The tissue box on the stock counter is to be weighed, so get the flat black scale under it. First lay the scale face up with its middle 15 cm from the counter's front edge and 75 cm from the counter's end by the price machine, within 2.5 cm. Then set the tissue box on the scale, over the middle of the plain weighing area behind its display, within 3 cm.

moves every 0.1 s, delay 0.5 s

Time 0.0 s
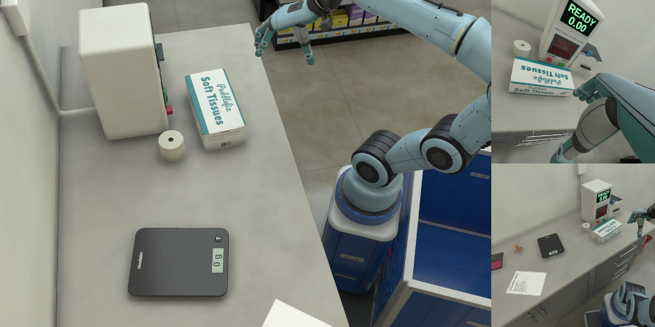C553 R525723505500600500404500526114t518487647i525624648m505625649r485625645l467623622e636676429

hold
Rt500498500i500503499m500501500
Rt500490496i500512494m500507496r500503498l500501499
Rt498481490i500520488m500512492r500512493l499507496
Rt500475484i500524482m500521485r500522485l498516488
Rt502479484i500519482m500520484r500524482l498521483
Rt502487488r500514488l498519482
Rt500495494i500505494m500509492r500508492
Rt497499497m500505495r500505495
Rt499500499i500499501m500501500r500501499
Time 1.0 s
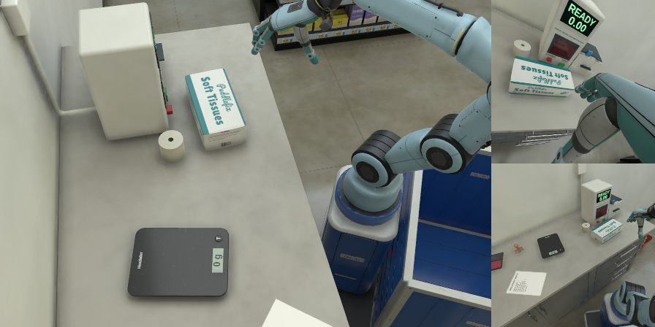C553 R525723505500600500404500526114t517469638i525642638m505637641r485637637l466628619e636676429

R498500496t500504502i500495504m500495505r500495505l502495506
R495501491t501507507i500492508m500491509r500490509l502492509
R488502479499501500500t501510509i500490509m500489509r500489510l502490510
R480504465t500511509i500489509m500489509r500489509l501495505
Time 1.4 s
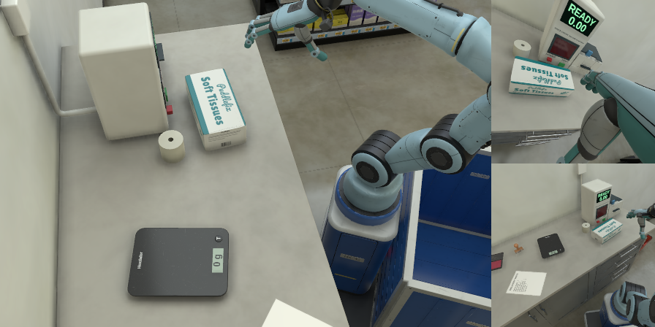C553 R525723505500600500404500526114t518457626i525654626m505653627r485654623l464646603e636676429

R474506453498502501500t500512508i500494505m500495504r500495504l500497503
R471506446i500495504m500495504r500495503
R470506443498502502500t500504503i500500501m500499500
R469506442498502502500i500494502m500496501
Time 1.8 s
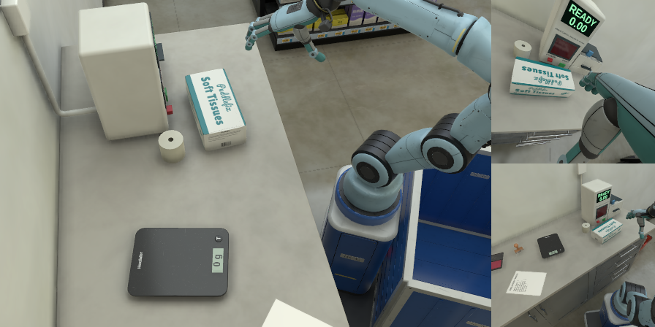C553 R524723503500600500404500526114t518462630i525648632m505647634r485647630l466639610e637677430

R467507441497502502500t500492495i500498501m500499501
R466507438497502502500t500496496i500498501
R464507435497502502500t500501500
R463508433497502502500t500512505i500497501m500498500
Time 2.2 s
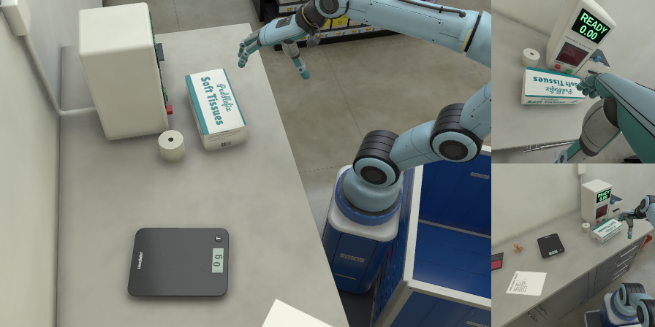C553 R515725488500600499404501529114t518475640i525639639m505638641r485638637l466635614e648677448

R462509432497503501500t500500501i500501500m500499500
R463508431497503501500t500502501i500501500m500499500
R463508431497503501500t500509503i500496502m500497501
R463508431497502501500t500499500i501500500m500501500
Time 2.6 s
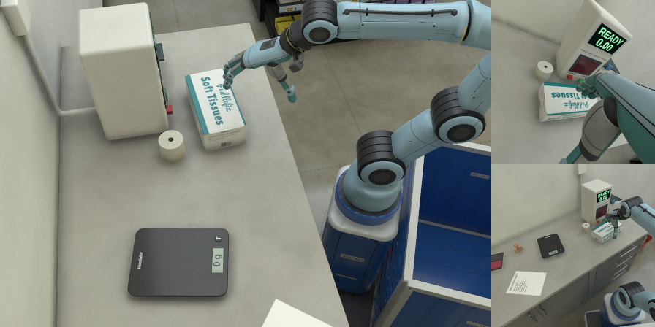C553 R505727469499600497405500531114t518473638i525636640m505637642r485637637l466635614e645674467

R463509431497502502500i500501500
R463509432496502502500
R463509432496502502500
R463509432497503501500t500499499
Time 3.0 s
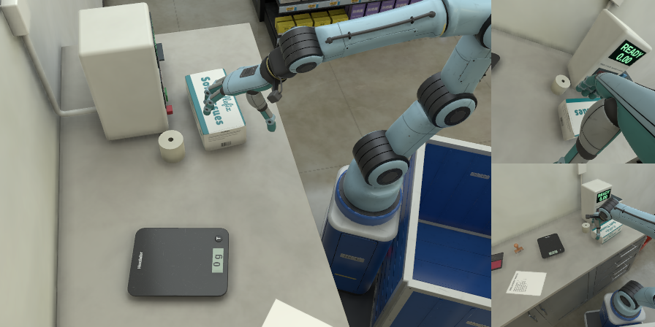C553 R494730448498600495406499534114t518479641i525636641m505635642r485637637l466635614e629669477

R463508432497503501500
R463509432497503501500
R463511432497502502500
R463513433497502502500
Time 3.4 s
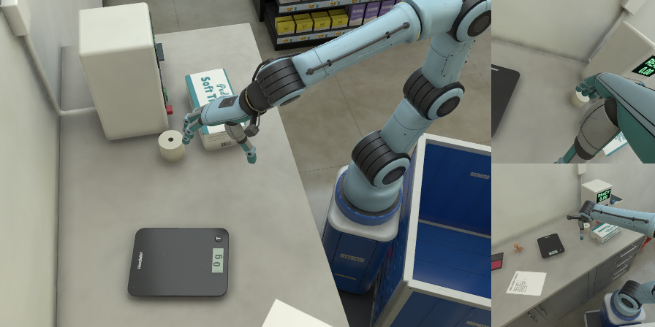C553 R483732430496600493407499536114t518476640i525637641m505637642r485637637l466635614e614666476

R463516433497502502500
R463519434497502501500
R464522434497502501500
R465526436497502501500
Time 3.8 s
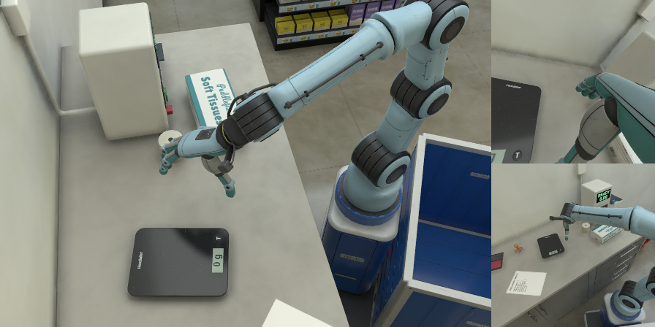C553 R472734409495599491408499539114t518475640i525637641m505637642r485637637l466635614e596664468

R466529438497503502500
R468533442
R471535448498502502500
R478530459
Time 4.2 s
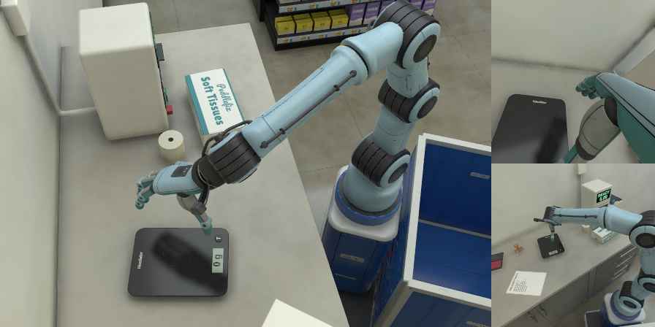C553 R460739388494599488409499541114t518475640i525637641m505637642r485637637l466635614e579666455

R484523471
R491513483499501501500
hold
R499503497
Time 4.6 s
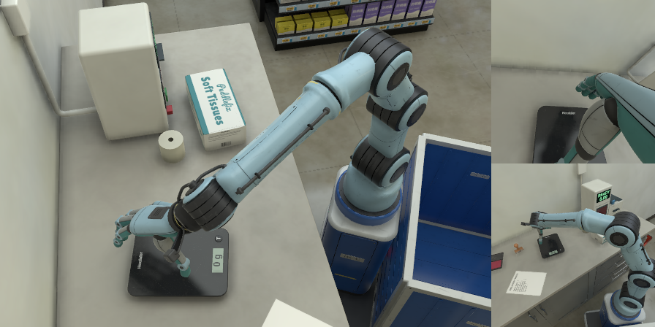C553 R449749367492599487410499544114t518475640i525637641m505637642r485637637l466635614e562673437

hold
hold
hold
R500504501
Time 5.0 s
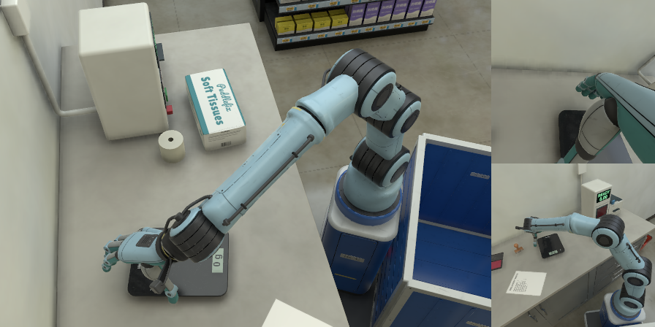C553 R445755360491599486411498545114t518475640i525637641m505637642r485637637l466635614e557676431

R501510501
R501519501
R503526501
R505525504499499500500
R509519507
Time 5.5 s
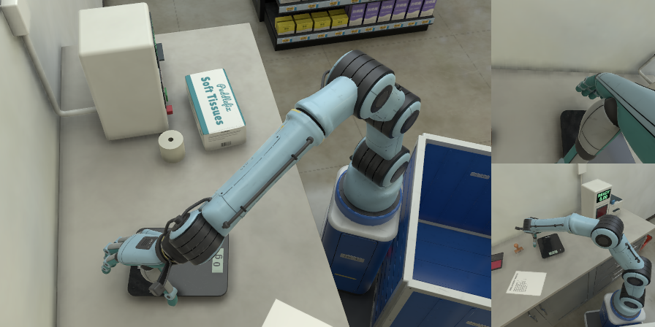C553 R445756359491599486411498545114t518475640i525637641m505637642r485637637l466635614e556677431

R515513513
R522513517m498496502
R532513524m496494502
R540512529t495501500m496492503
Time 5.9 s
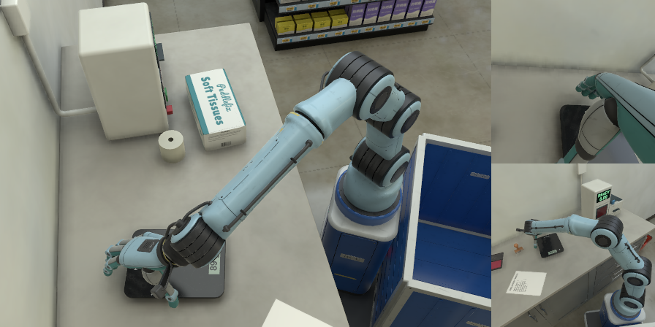C553 R445761359491599486411498545114t518475640i525637641m505638641r485637637l466635614e556678430

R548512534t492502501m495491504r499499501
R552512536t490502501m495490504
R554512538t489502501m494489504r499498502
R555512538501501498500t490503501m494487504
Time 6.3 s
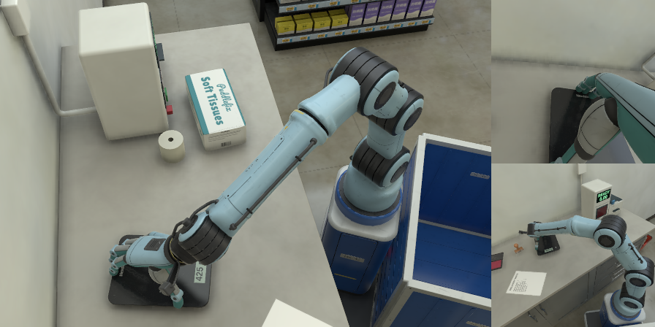C553 R448762362490598484410498544114t523474639i525637641m508642640r486638637l466635614e559676433

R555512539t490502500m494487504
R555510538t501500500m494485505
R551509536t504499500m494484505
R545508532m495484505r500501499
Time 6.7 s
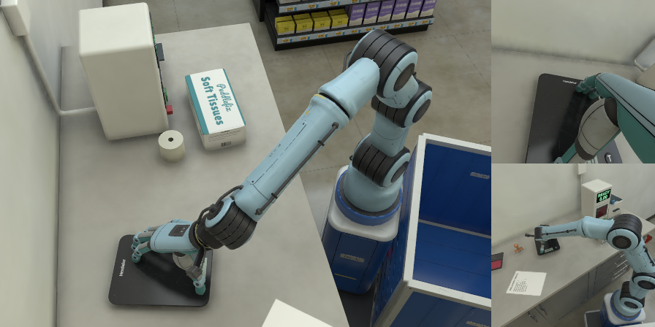C553 R460762371489598484410497544114t523473639i525637641m507642640r485638637l466635614e569672442

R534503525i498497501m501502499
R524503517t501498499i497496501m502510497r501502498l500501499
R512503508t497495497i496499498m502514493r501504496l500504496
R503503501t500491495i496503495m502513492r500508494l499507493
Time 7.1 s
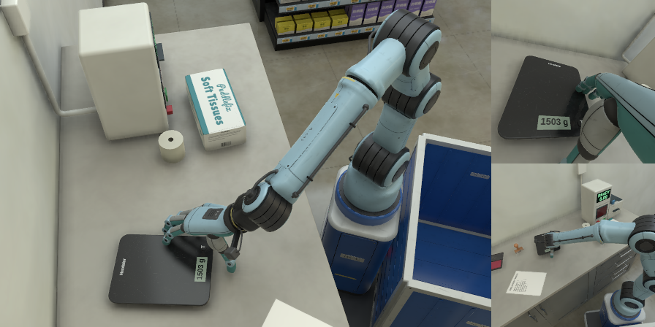C553 R478764384487598486410495544114t515476640i525637641m503635642r485637638l466635614e585668457

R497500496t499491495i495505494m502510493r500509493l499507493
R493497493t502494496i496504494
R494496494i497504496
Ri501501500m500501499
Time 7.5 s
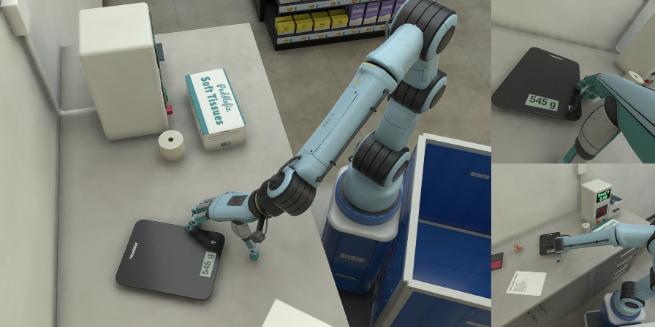C553 R488764390489598485410496544114t518475640i528641639m502632643r485638637l466635614e591668463

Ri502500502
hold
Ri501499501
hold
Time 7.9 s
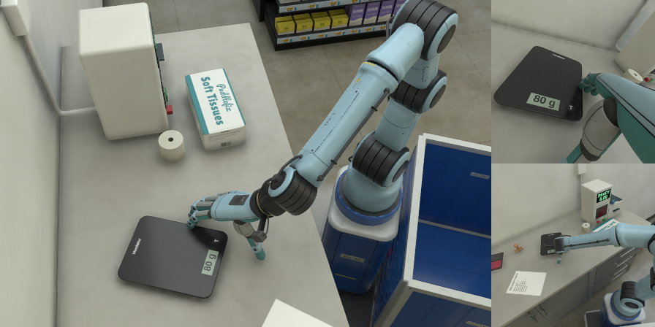C553 R488764390490598485410498544114t517464634i523646631m505646635r485647630l465643606e590668462

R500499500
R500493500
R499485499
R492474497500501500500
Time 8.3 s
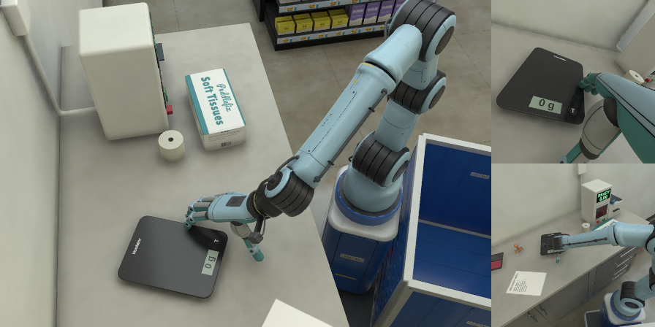C553 R487764389491598485411498545114t518464633i524646633m505647634r485648629l465643606e590668462

R482467493500502500500t500501501i500499501m500498502r500498502l500501499
R465473485500505500500t500505503i500496504m500495504r500495505l501498502
R448484478500507500500t500509505i500493506m500495504r500495504l501495505
R436496473500509500500t500510505i500495504m500495504r500494504l501492508
R431502471500510500500t500507504i500495504m500495504r500494504l501497503
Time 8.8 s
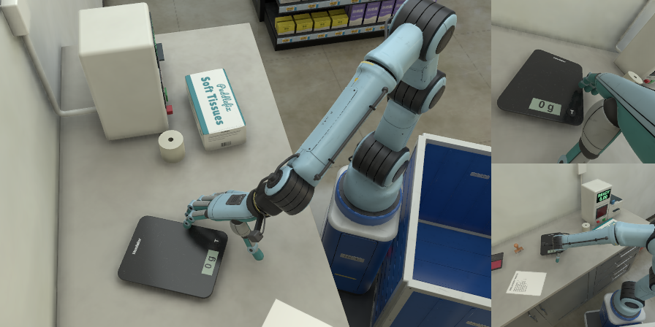C553 R487760389491598485411498545114t518464633i525646633m505647634r485648629l465643606e590667462

R429504470500510500500t500502502i501500500m500499500l500497502
R429504470500510501500t500499500i500495502m500498500l500498502
R432504472500509501500t500491495i500498501m500498501l500500501
R438504474500509501500t500496497i500498502m500497503l500499501
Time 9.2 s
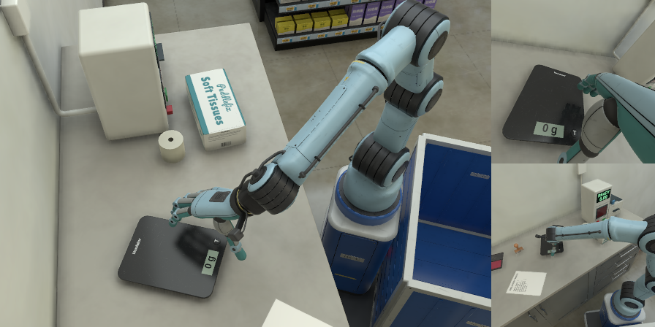C553 R474753383490598486414499550114t518472638i525640638m505642638r485642634l466638611e581668454

R451503480500507501500t500502501
R465502485500505501500t500510505i500497501m500499500
R480501492t501524508i500488504m500494501
R490500496t500501500i500501500m500501500
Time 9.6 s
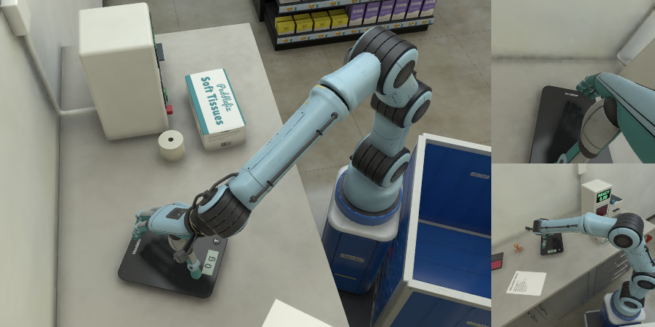C553 R452755374489599487419499559114t518473639i525636640m505638640r485638637l466636613e563673438

Rm500502500
hold
hold
hold
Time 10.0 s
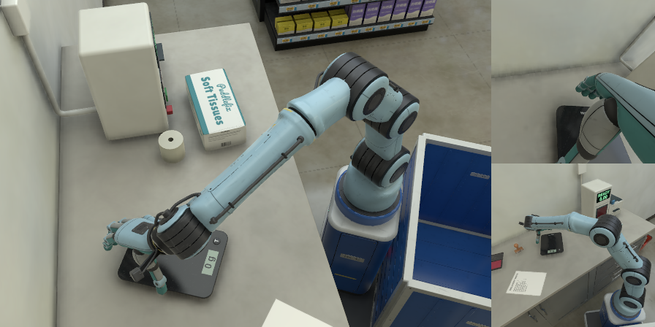C553 R439755368488599488423499564114t518481642i525632642m505635642r485638637l467632616e552679429

R500504500t500499500
R500510500
R500520500
R501527500
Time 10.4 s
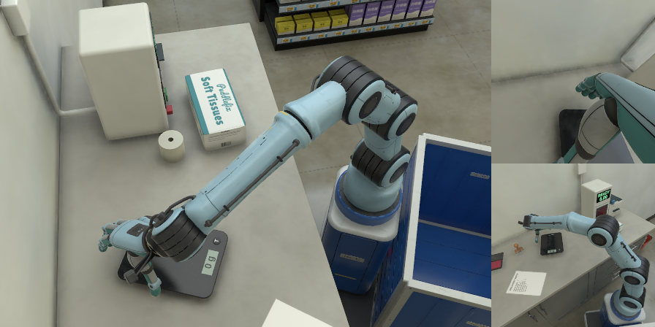C553 R438755368488599488423498564114t518476640i525636641m505637642r485638637l467632616e551679429

R504526502
R509521505
R516512509
R522505513
R532501518
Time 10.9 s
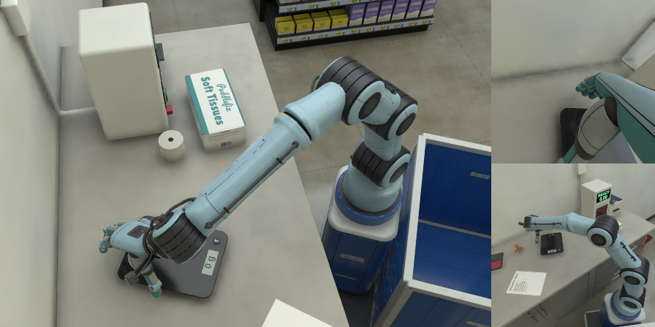C553 R438758368488599488423498564114t518475640i525636641m505637642r485638637l467632616e551680429

R542501523
R551500528
R555500530t497500500
R557500531
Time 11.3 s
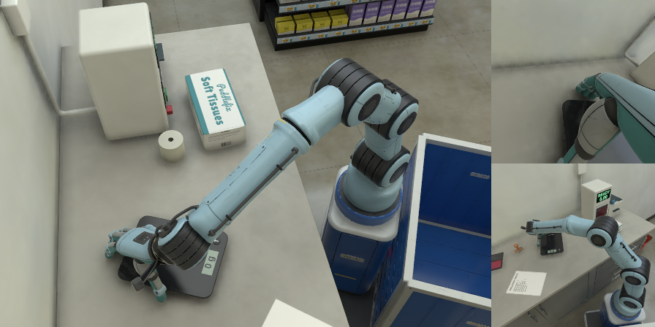C553 R440765369488599488423498564114t518475640i525636641m505637642r485637637l467632616e552680429

R557500532t496500499r499498501
R557500532r498498501e543484536
R557500531e542485537
R553500529r498497501
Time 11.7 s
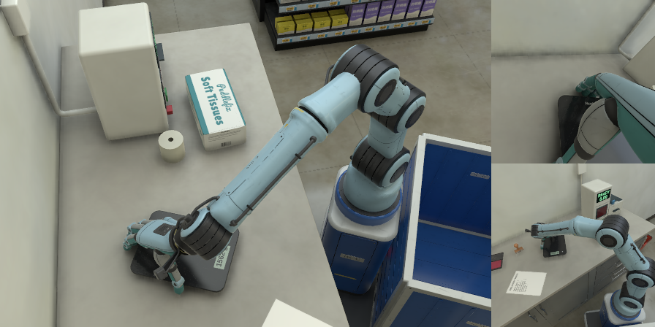C553 R451765375487598488423498564114t520475640i525636641m505637642r486638637l467632616e560676436

R548501526
R537501521
R525500515t498498499i500502498m500502498r499500500l499504497
R512500507t495494498i500506496m500506496r499504497l500505496
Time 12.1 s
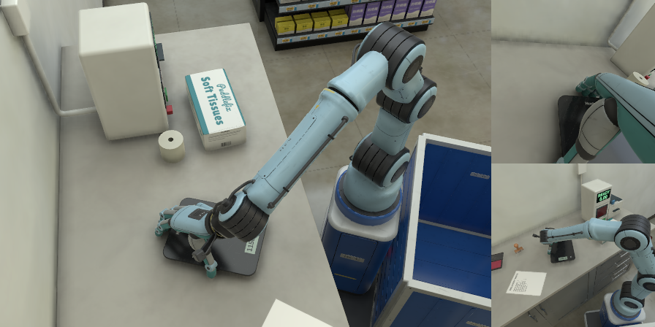C553 R468765385487598488423498564114t519475639i525636641m505637642r486639637l467632616e574671447

R502500500t493489495i500509493m500509493r500503496l499510491
R494498496t496490494i500508494r500505495l499508492
R491495494500500500500t498493494i500504496m500504496r501507495
R492495495t504498497
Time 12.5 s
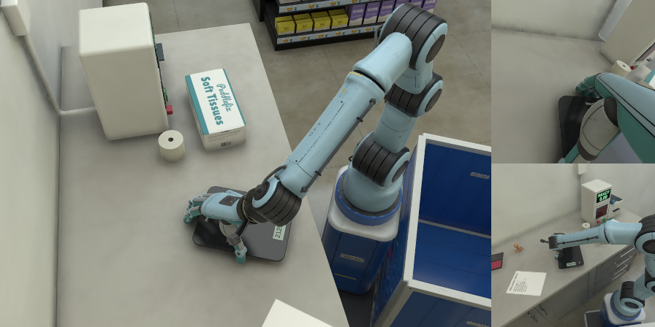C553 R485765394487598488423498564114t519475639i525636641m505637642r485638637l467633616e587667458

Rt504501500
Rt503502502
hold
hold
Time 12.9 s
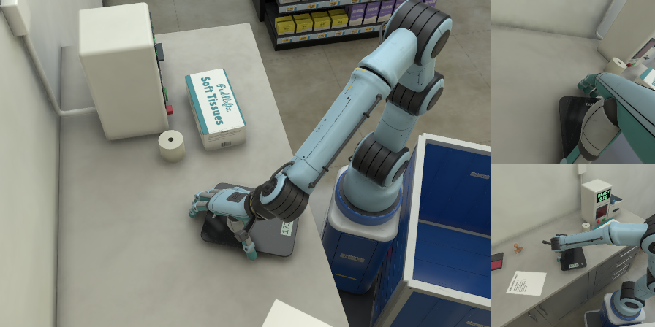C553 R486765395488598488424498564114t513464635i525645635m505645635r484641633l466641608e587667459

R500493500
R500485500
R499470503500499500500
R498458509500497500500t500502501i500498501m500499501r500498502l501497503
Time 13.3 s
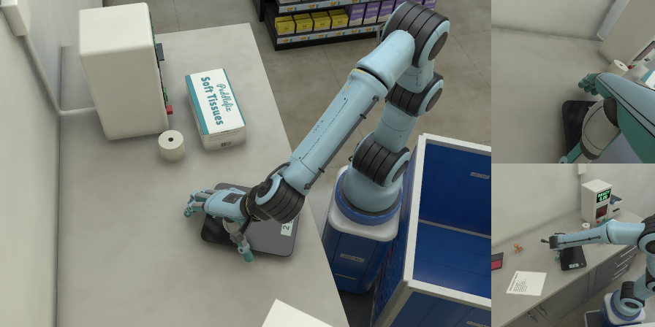C553 R484764393488598488424498564114t517463633i525646633m505646634r485647630l466641608e586667457

R497454525502493501500t501506503i500495504m500495504r500495504l501494505
R497457542503488501500t500510505m500492507r500494504l500494505
R497465558505483502500t500504503i500496504m500495504r500494504
R498472567506480502500t500501501i500496504m500495504r500495504l500499501
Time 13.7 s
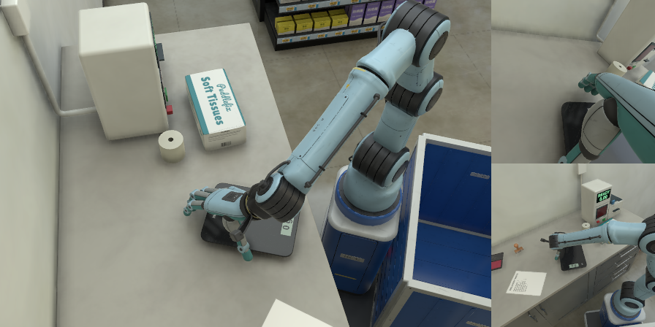C553 R484761393487598488423498564114t517464634i525646633m505646634r485647630l466641608e586667458

R498477572506479503500i500495504r500496503
R498481574506478504500t500501499
R498485576506478504500t500504502i500498501r500499501
R498488575506478505500t500503502i500498501m500499501
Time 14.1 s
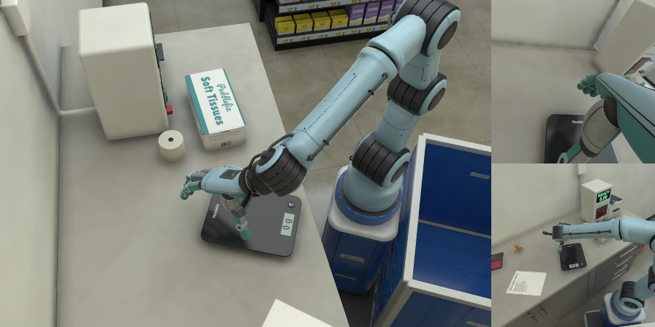C553 R483748403488599489417496556114t518472638i525641637m505640640r485641634l466635614e595665467

R498491571506480505500t500507503i500495502m500497501
R498495567505481505500t500501501i500500499m500499500
R497496562505483505500i500502499m500501500
R497498557504484504500
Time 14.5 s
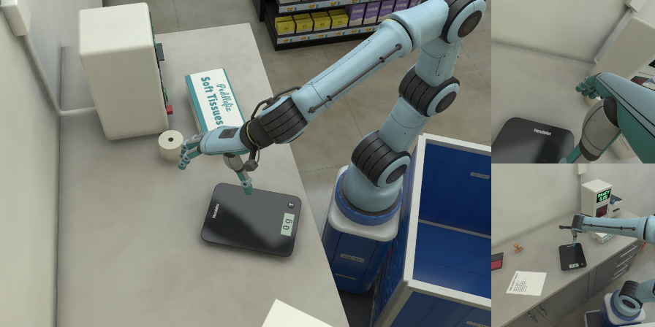C553 R482742423488599491408492537114t518472638i525636641m505637642r485638637l467635614e607666475

R497498553504486504500
R498499551504486504500
R498499551504486505500
R498499552503486505500e491509473
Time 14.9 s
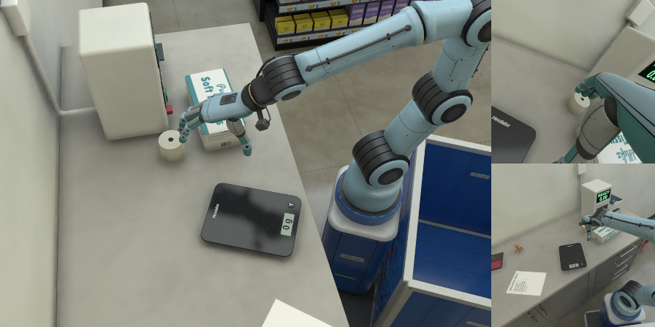C553 R481740447486599493402487513114t518476640i525635641m505636642r485637637l467634614e625668473

R497499553503485505500e484512475
R497499556503484505500
R497499556503484505500
R497499547502486505500
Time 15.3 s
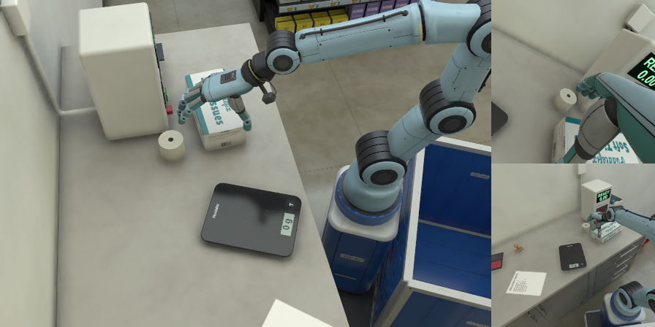C553 R481739461483598494401483499114t518475640i525637641m505637642r485637637l467634614e627668467

R498499534502490504500
R499500519
hold
R500500503
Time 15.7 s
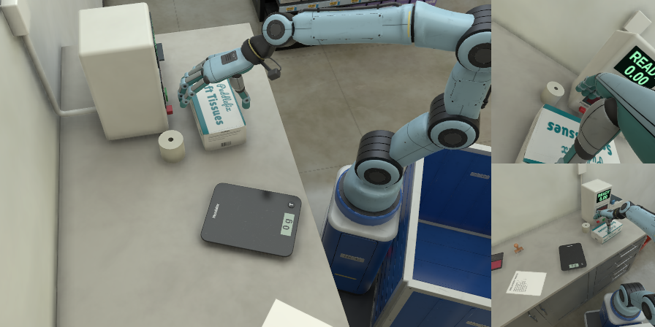C553 R479739479479598493404478481114t518475640i525637641m505637642r485637637l467634614e620671457

hold
hold
hold
R500506500
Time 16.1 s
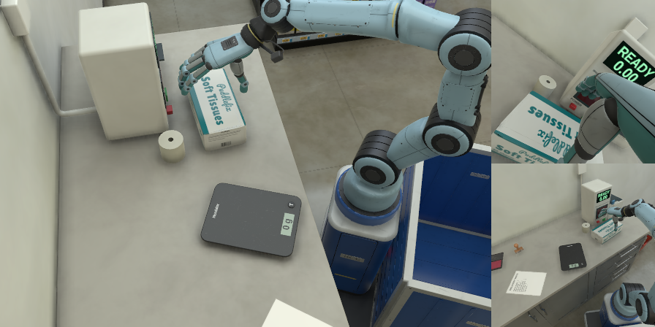C553 R479739488476597493407475472114t518475640i525637641m505637642r485637637l467634614e615671456

R500513500
R500524500
R500533500
R500540500
R500541500t500502500i500498501m500497501r500498501l500499501
R500536500500500499500t500503501i500499500m500499500r500496503l500496503
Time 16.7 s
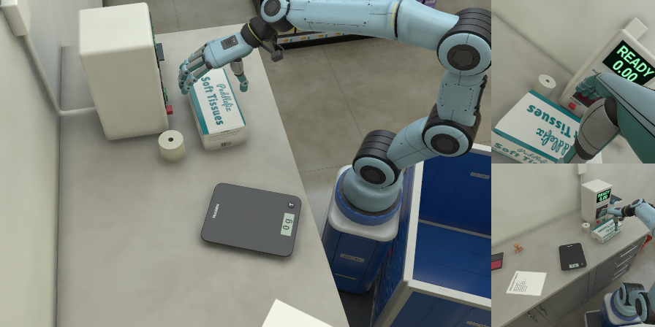C553 R479739488476597493407475472114t518475640i525637641m505637642r485637637l467634614e614671456

R500528500t500504501i500498501m500498500
R500517501t500499500m500499501r500499501l500499501
Rt500501501i500497502m500497502r500499500l500500501
R500503500t500501500i500499500m500499500
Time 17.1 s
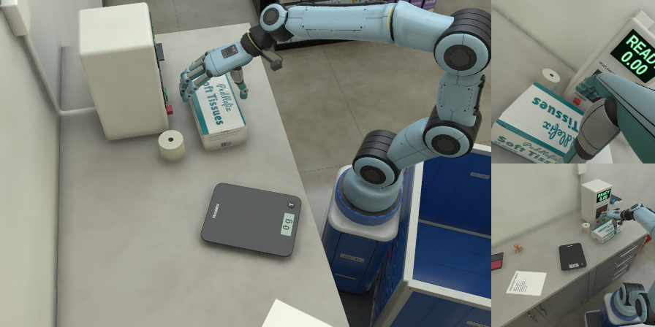C553 R479749488476597493407475472114t518475640i525636641m505637642r485637637l467634614e612672457

Rt500500501i500500501m500499500r500498501
Rt500502502i500498502m500497503r500495503l500497502
Rt500506504i500493504m500493505r500492505l500495504
Rt500510505i500490505m500490505r500490504l500493505
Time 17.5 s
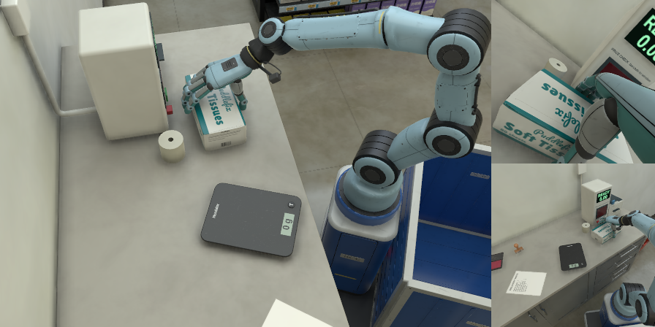C553 R479757488477597493407476472114t518478641i525635642m505635643r485634640l467631617e610673459

Rt500511505i500489505m500489503r500495502l500494504
Rt500510503i500490503m500495501r500495500
Rt500505502i500496502m500496500r500496500l500497502
Rt500498500i500497501l499499501
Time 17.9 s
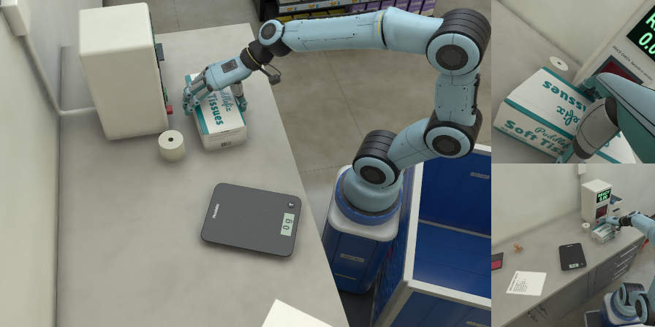C553 R479758488477597493407476472114t518478642i525634643m505633644r485632641l467628619e610673459

Ri500497501m499500500r500497500l499498501
Rt501504501i500493501m500499500r500495500l500496502
R500500500t501507502i500493501r500495500l500495503
R500496500500500500500r500496500
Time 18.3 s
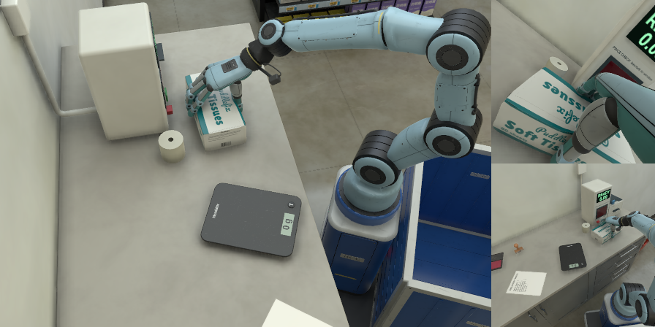C553 R479758488477597493407476472114t517488647i525623648m505621649r485623645l467621623e610673459

R500490500t500508502i500494501m500496500r500495500l500495502
R500479500r500494500l500496502
R500471500
R500470500t499506502m500498500r500496500l499499500
R501475500t499505501m500499500
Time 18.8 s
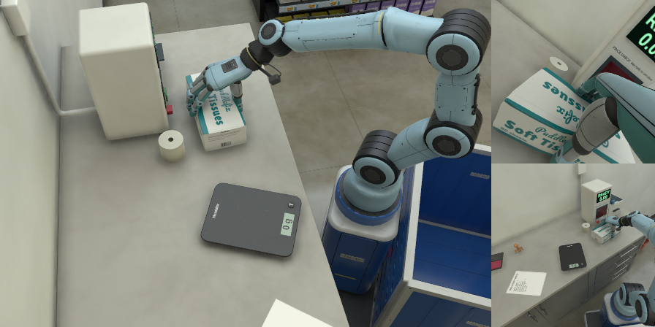C553 R479758488477597493407476472113t518488647i525618649m505619649r485617644l467617625e610673459

R501484500t499504501
hold
Rt499504501i501499500r500497500
hold
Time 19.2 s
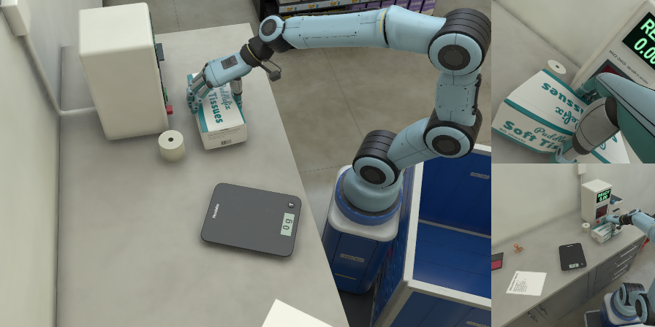C553 R479752488477597493407476472108t519490648i524615650m505616649r485613644l468613627e612672458

Rt499508502i500497500m500499500
Rt499509502
hold
Rt499509502i500497500m500499500l499502500
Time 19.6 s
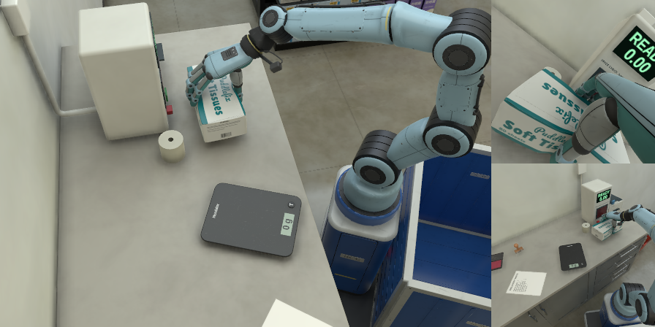C553 R479747488477597493407476472109t519488647i524615650m505615649r485612644l468609629e613672457

Rt499506501i500498500r501497500
hold
Rl500499501
Rt499505501r500496501
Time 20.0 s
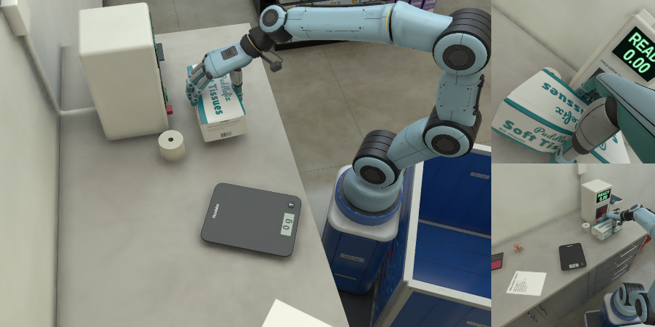C553 R479747488477597493407476472106t519490648i525613649m505614649r485611644l468609629e613672457

hold
Rt499505501
Rr500497500
Rt498505501
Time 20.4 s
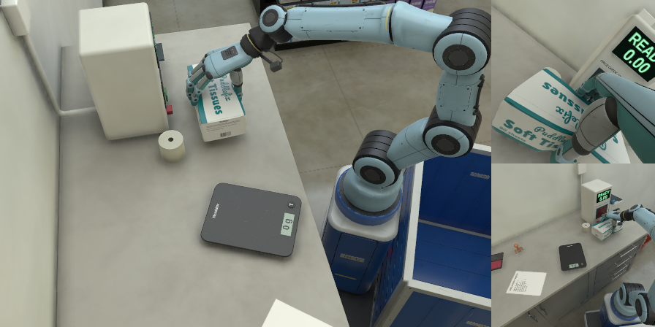C553 R479747488477597493407476472105t519490647i524613649m505614649r485611644l467612628e613672457

hold
hold
R501499495t499505501
R502499489500502500500
R506498476500504500500i501499500
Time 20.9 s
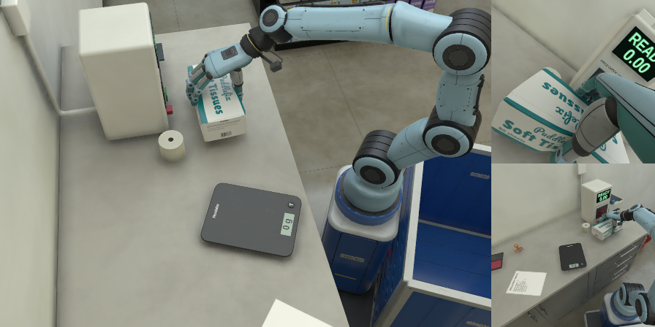C553 R479747488477597493407476472106t519489647i524613649m505613649r485610645l467610629e613672457

R509497463500506500500
R513496449500508500500
R515496440500509500500
R515496440500509500500
R514497445500509501500
R512497450500508501500
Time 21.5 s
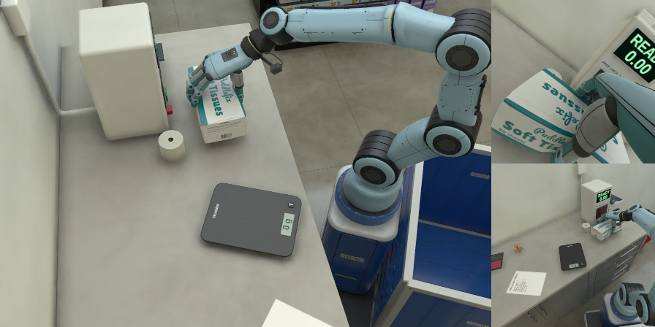C553 R479747486477597493407476473107t519488647i524613649m505613649r485610645l467610629e615672457

R511497454499507501500
R510498456499506500500
R510498457499506500500
R510498455499506500500
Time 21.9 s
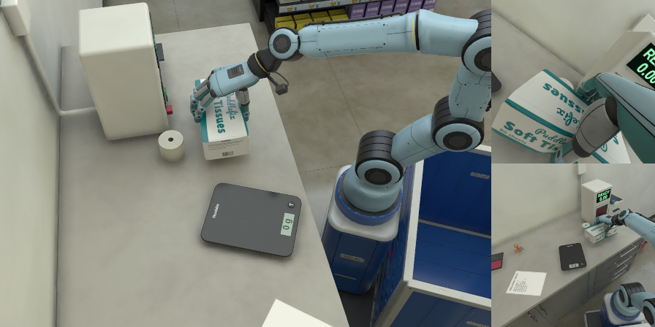C553 R484746467477597496404477483107t519488647i525613649m505613649r485610645l467610629e631673461

R511498453499507500500e495511538
R512499450499508500500
R512499446499509501500
R513500443500510501500
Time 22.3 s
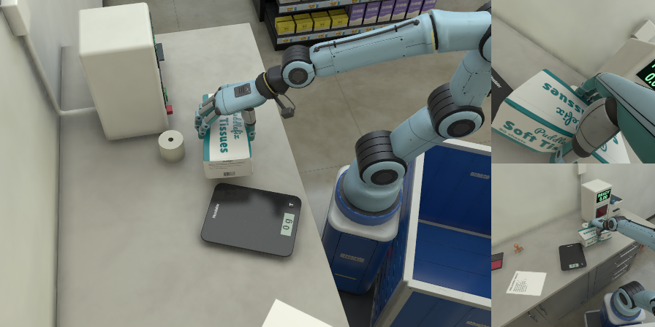C553 R487746455476597498403476490107t519488647i525613649m505613649r485610645l467610629e635672468

R513500441500510501500
R514501441500510501500
R514502440499509500500
R514505443499509500500
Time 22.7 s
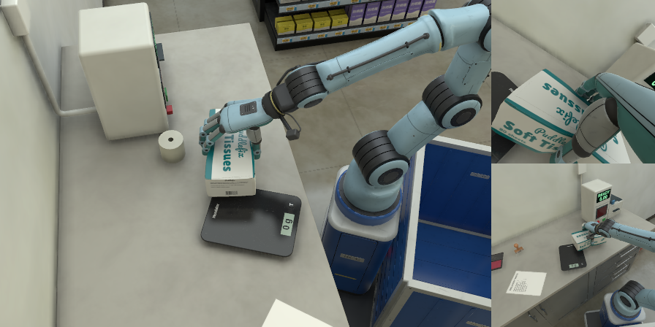C553 R491746439477597499403477498107t519488647i525613649m505613649r485610645l467610629e633675483

R511511452499507500500
R509517465499505500500
R505519479500503499500
R503516489
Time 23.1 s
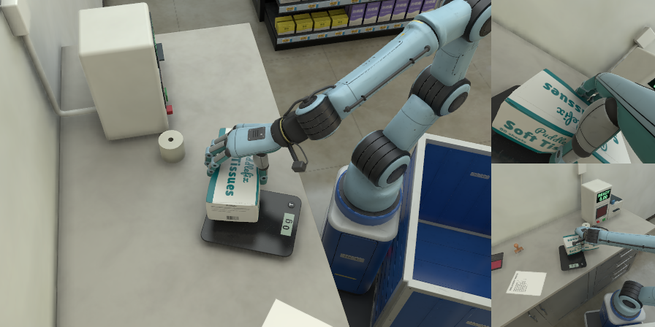C553 R495746421476597503403476508107t519488647i525613649m505613649r485610645l467610629e619675489

R501511496
hold
hold
Rl500499500
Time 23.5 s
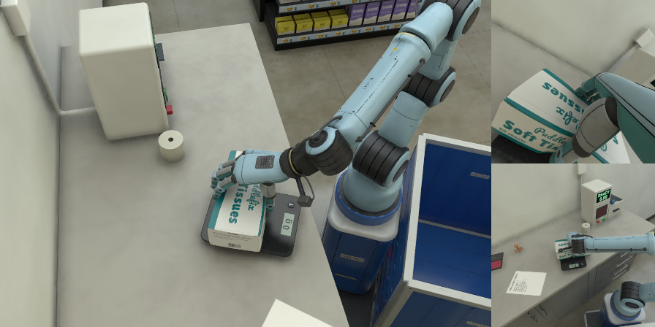C553 R499750407476597504404475516107t519488647i525613649m505613649r485610645l467610629e609674485

hold
hold
hold
hold
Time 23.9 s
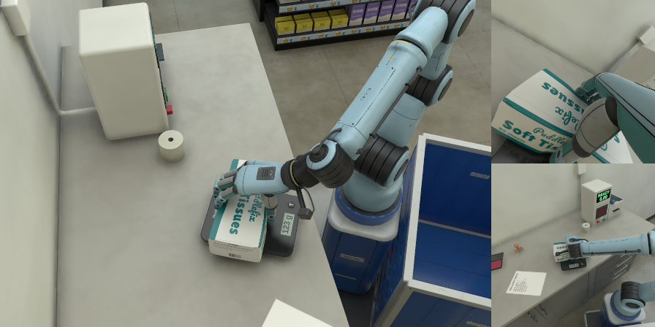C553 R499753405476597504404476517107t519488647i525613649m505613649r485610645l468610629e608674483

hold
hold
hold
hold
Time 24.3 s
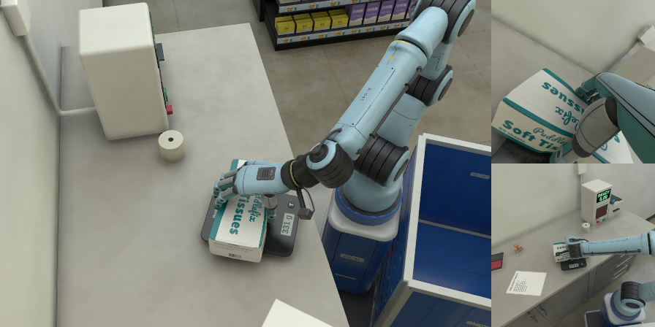C553 R499753405476597504404476516107t519489647i525613649m505613649r485610645l469607630e608674483

hold
hold
R500501500t499504501i500501500m500502500r501500500l498505498
Rt499498499i500508498m500509498r500510499l498512495
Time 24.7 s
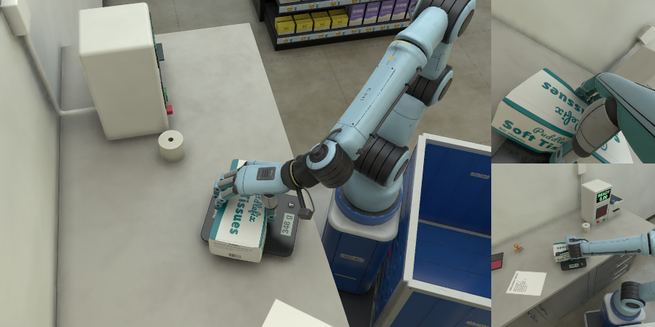C553 R499753405476597504404476516107t519489647i525613649m505613649r485610645l469607630e608674483

Rt499493497i500515496m500516497r500518497l499518492
Rt499493497i500515496m500515497r500518496l498520489
Rt499494497i500512497r500513497l499515490
Rt499497498i500504499r500505499l499508495
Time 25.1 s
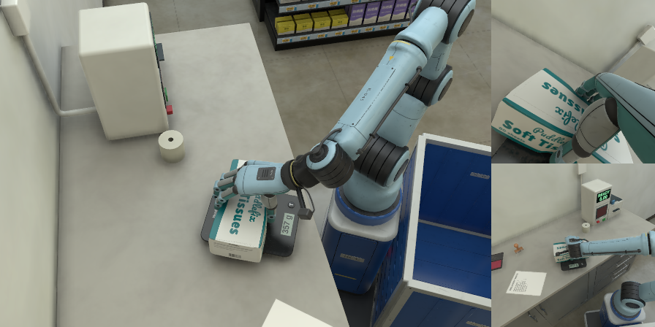C553 R499753405476597504404476516107t519489647i525613649m505613649r485610645l469607630e608674483

R500496500t499495496i500503498m500504497r500504498l499507495
R500490500t499494495i500503497m500506496r500505497l499507495
R500478500i500504497
R500463500t500499499
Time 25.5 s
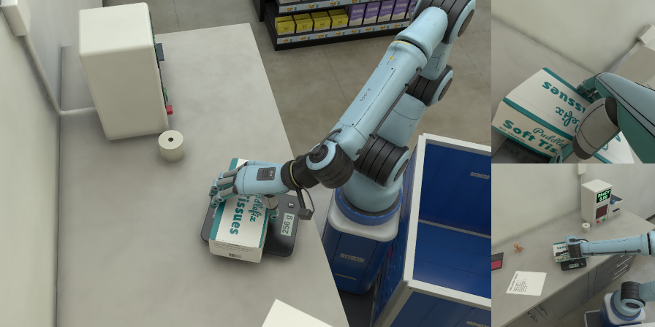C553 R499753405477597504404476517114t518481644i525629645m505630646r485629641l467625621e607674483

R502449499t501501501
R505438499
R511435498
R517439497
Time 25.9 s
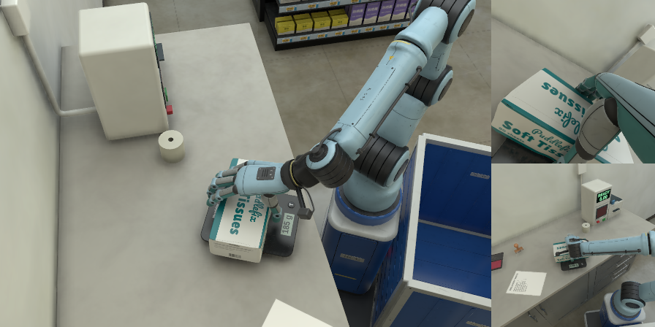C553 R499752405477597504404476517114t517475639i525634642m505635643r485636639l467633615e608674484

R519450497
R517464497500500500500
R512477498
hold
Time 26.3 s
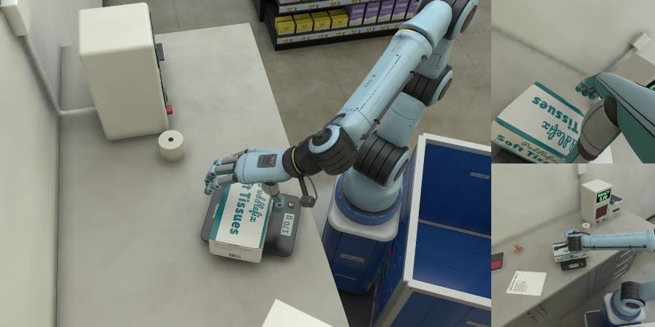C553 R499739405477597504404476517114t518475639i525636641m505637642r485637638l466635614e609673486

hold
hold
hold
hold
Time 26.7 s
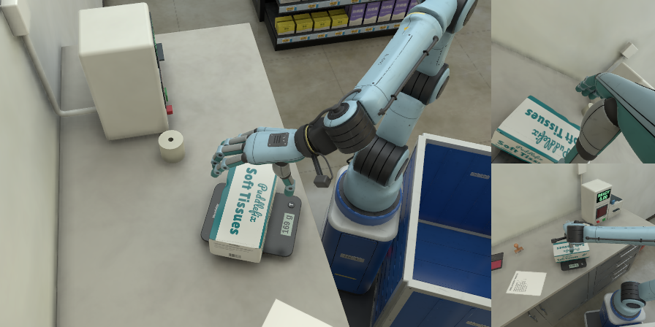C553 R505722404476597504404476517114t518475639i525636641m505637642r485637638l466635614e611672490

hold
hold
hold
hold
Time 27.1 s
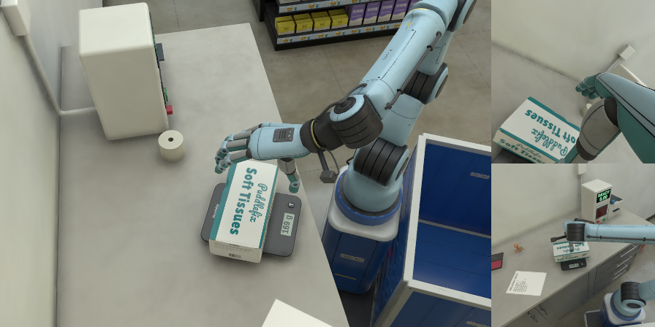C553 R506720404477597504404476517114t518475639i525636641m505637642r485637638l466635614e611671491

hold
hold
hold
hold
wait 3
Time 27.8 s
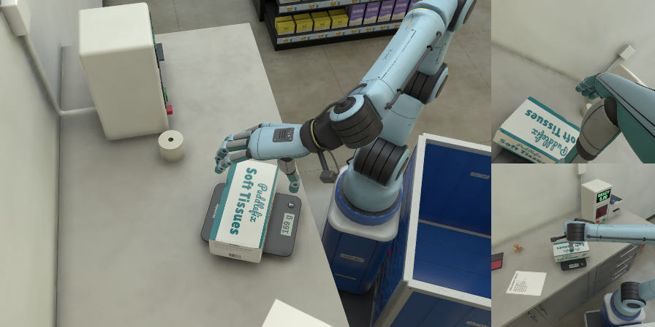C553 R506720404477597504404476517114t518475639i525636641m505637642r485637638l466635614e611671491

hold
hold
hold
hold
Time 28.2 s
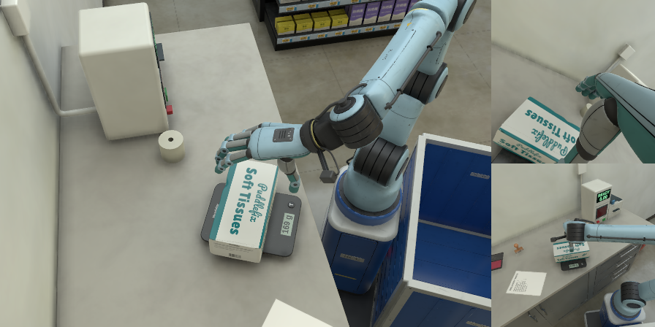C553 R506720404477597504404476517114t518475639i525636641m505637642r485637638l466635614e611671491

hold
hold
hold
hold
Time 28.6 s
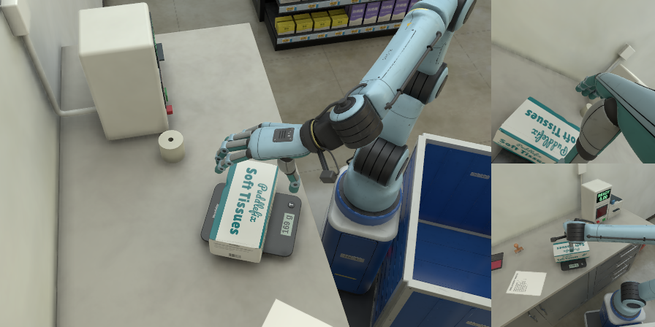C553 R506720404477597504404476517114t518475639i525636641m505637642r485637638l466635614e611671491

done
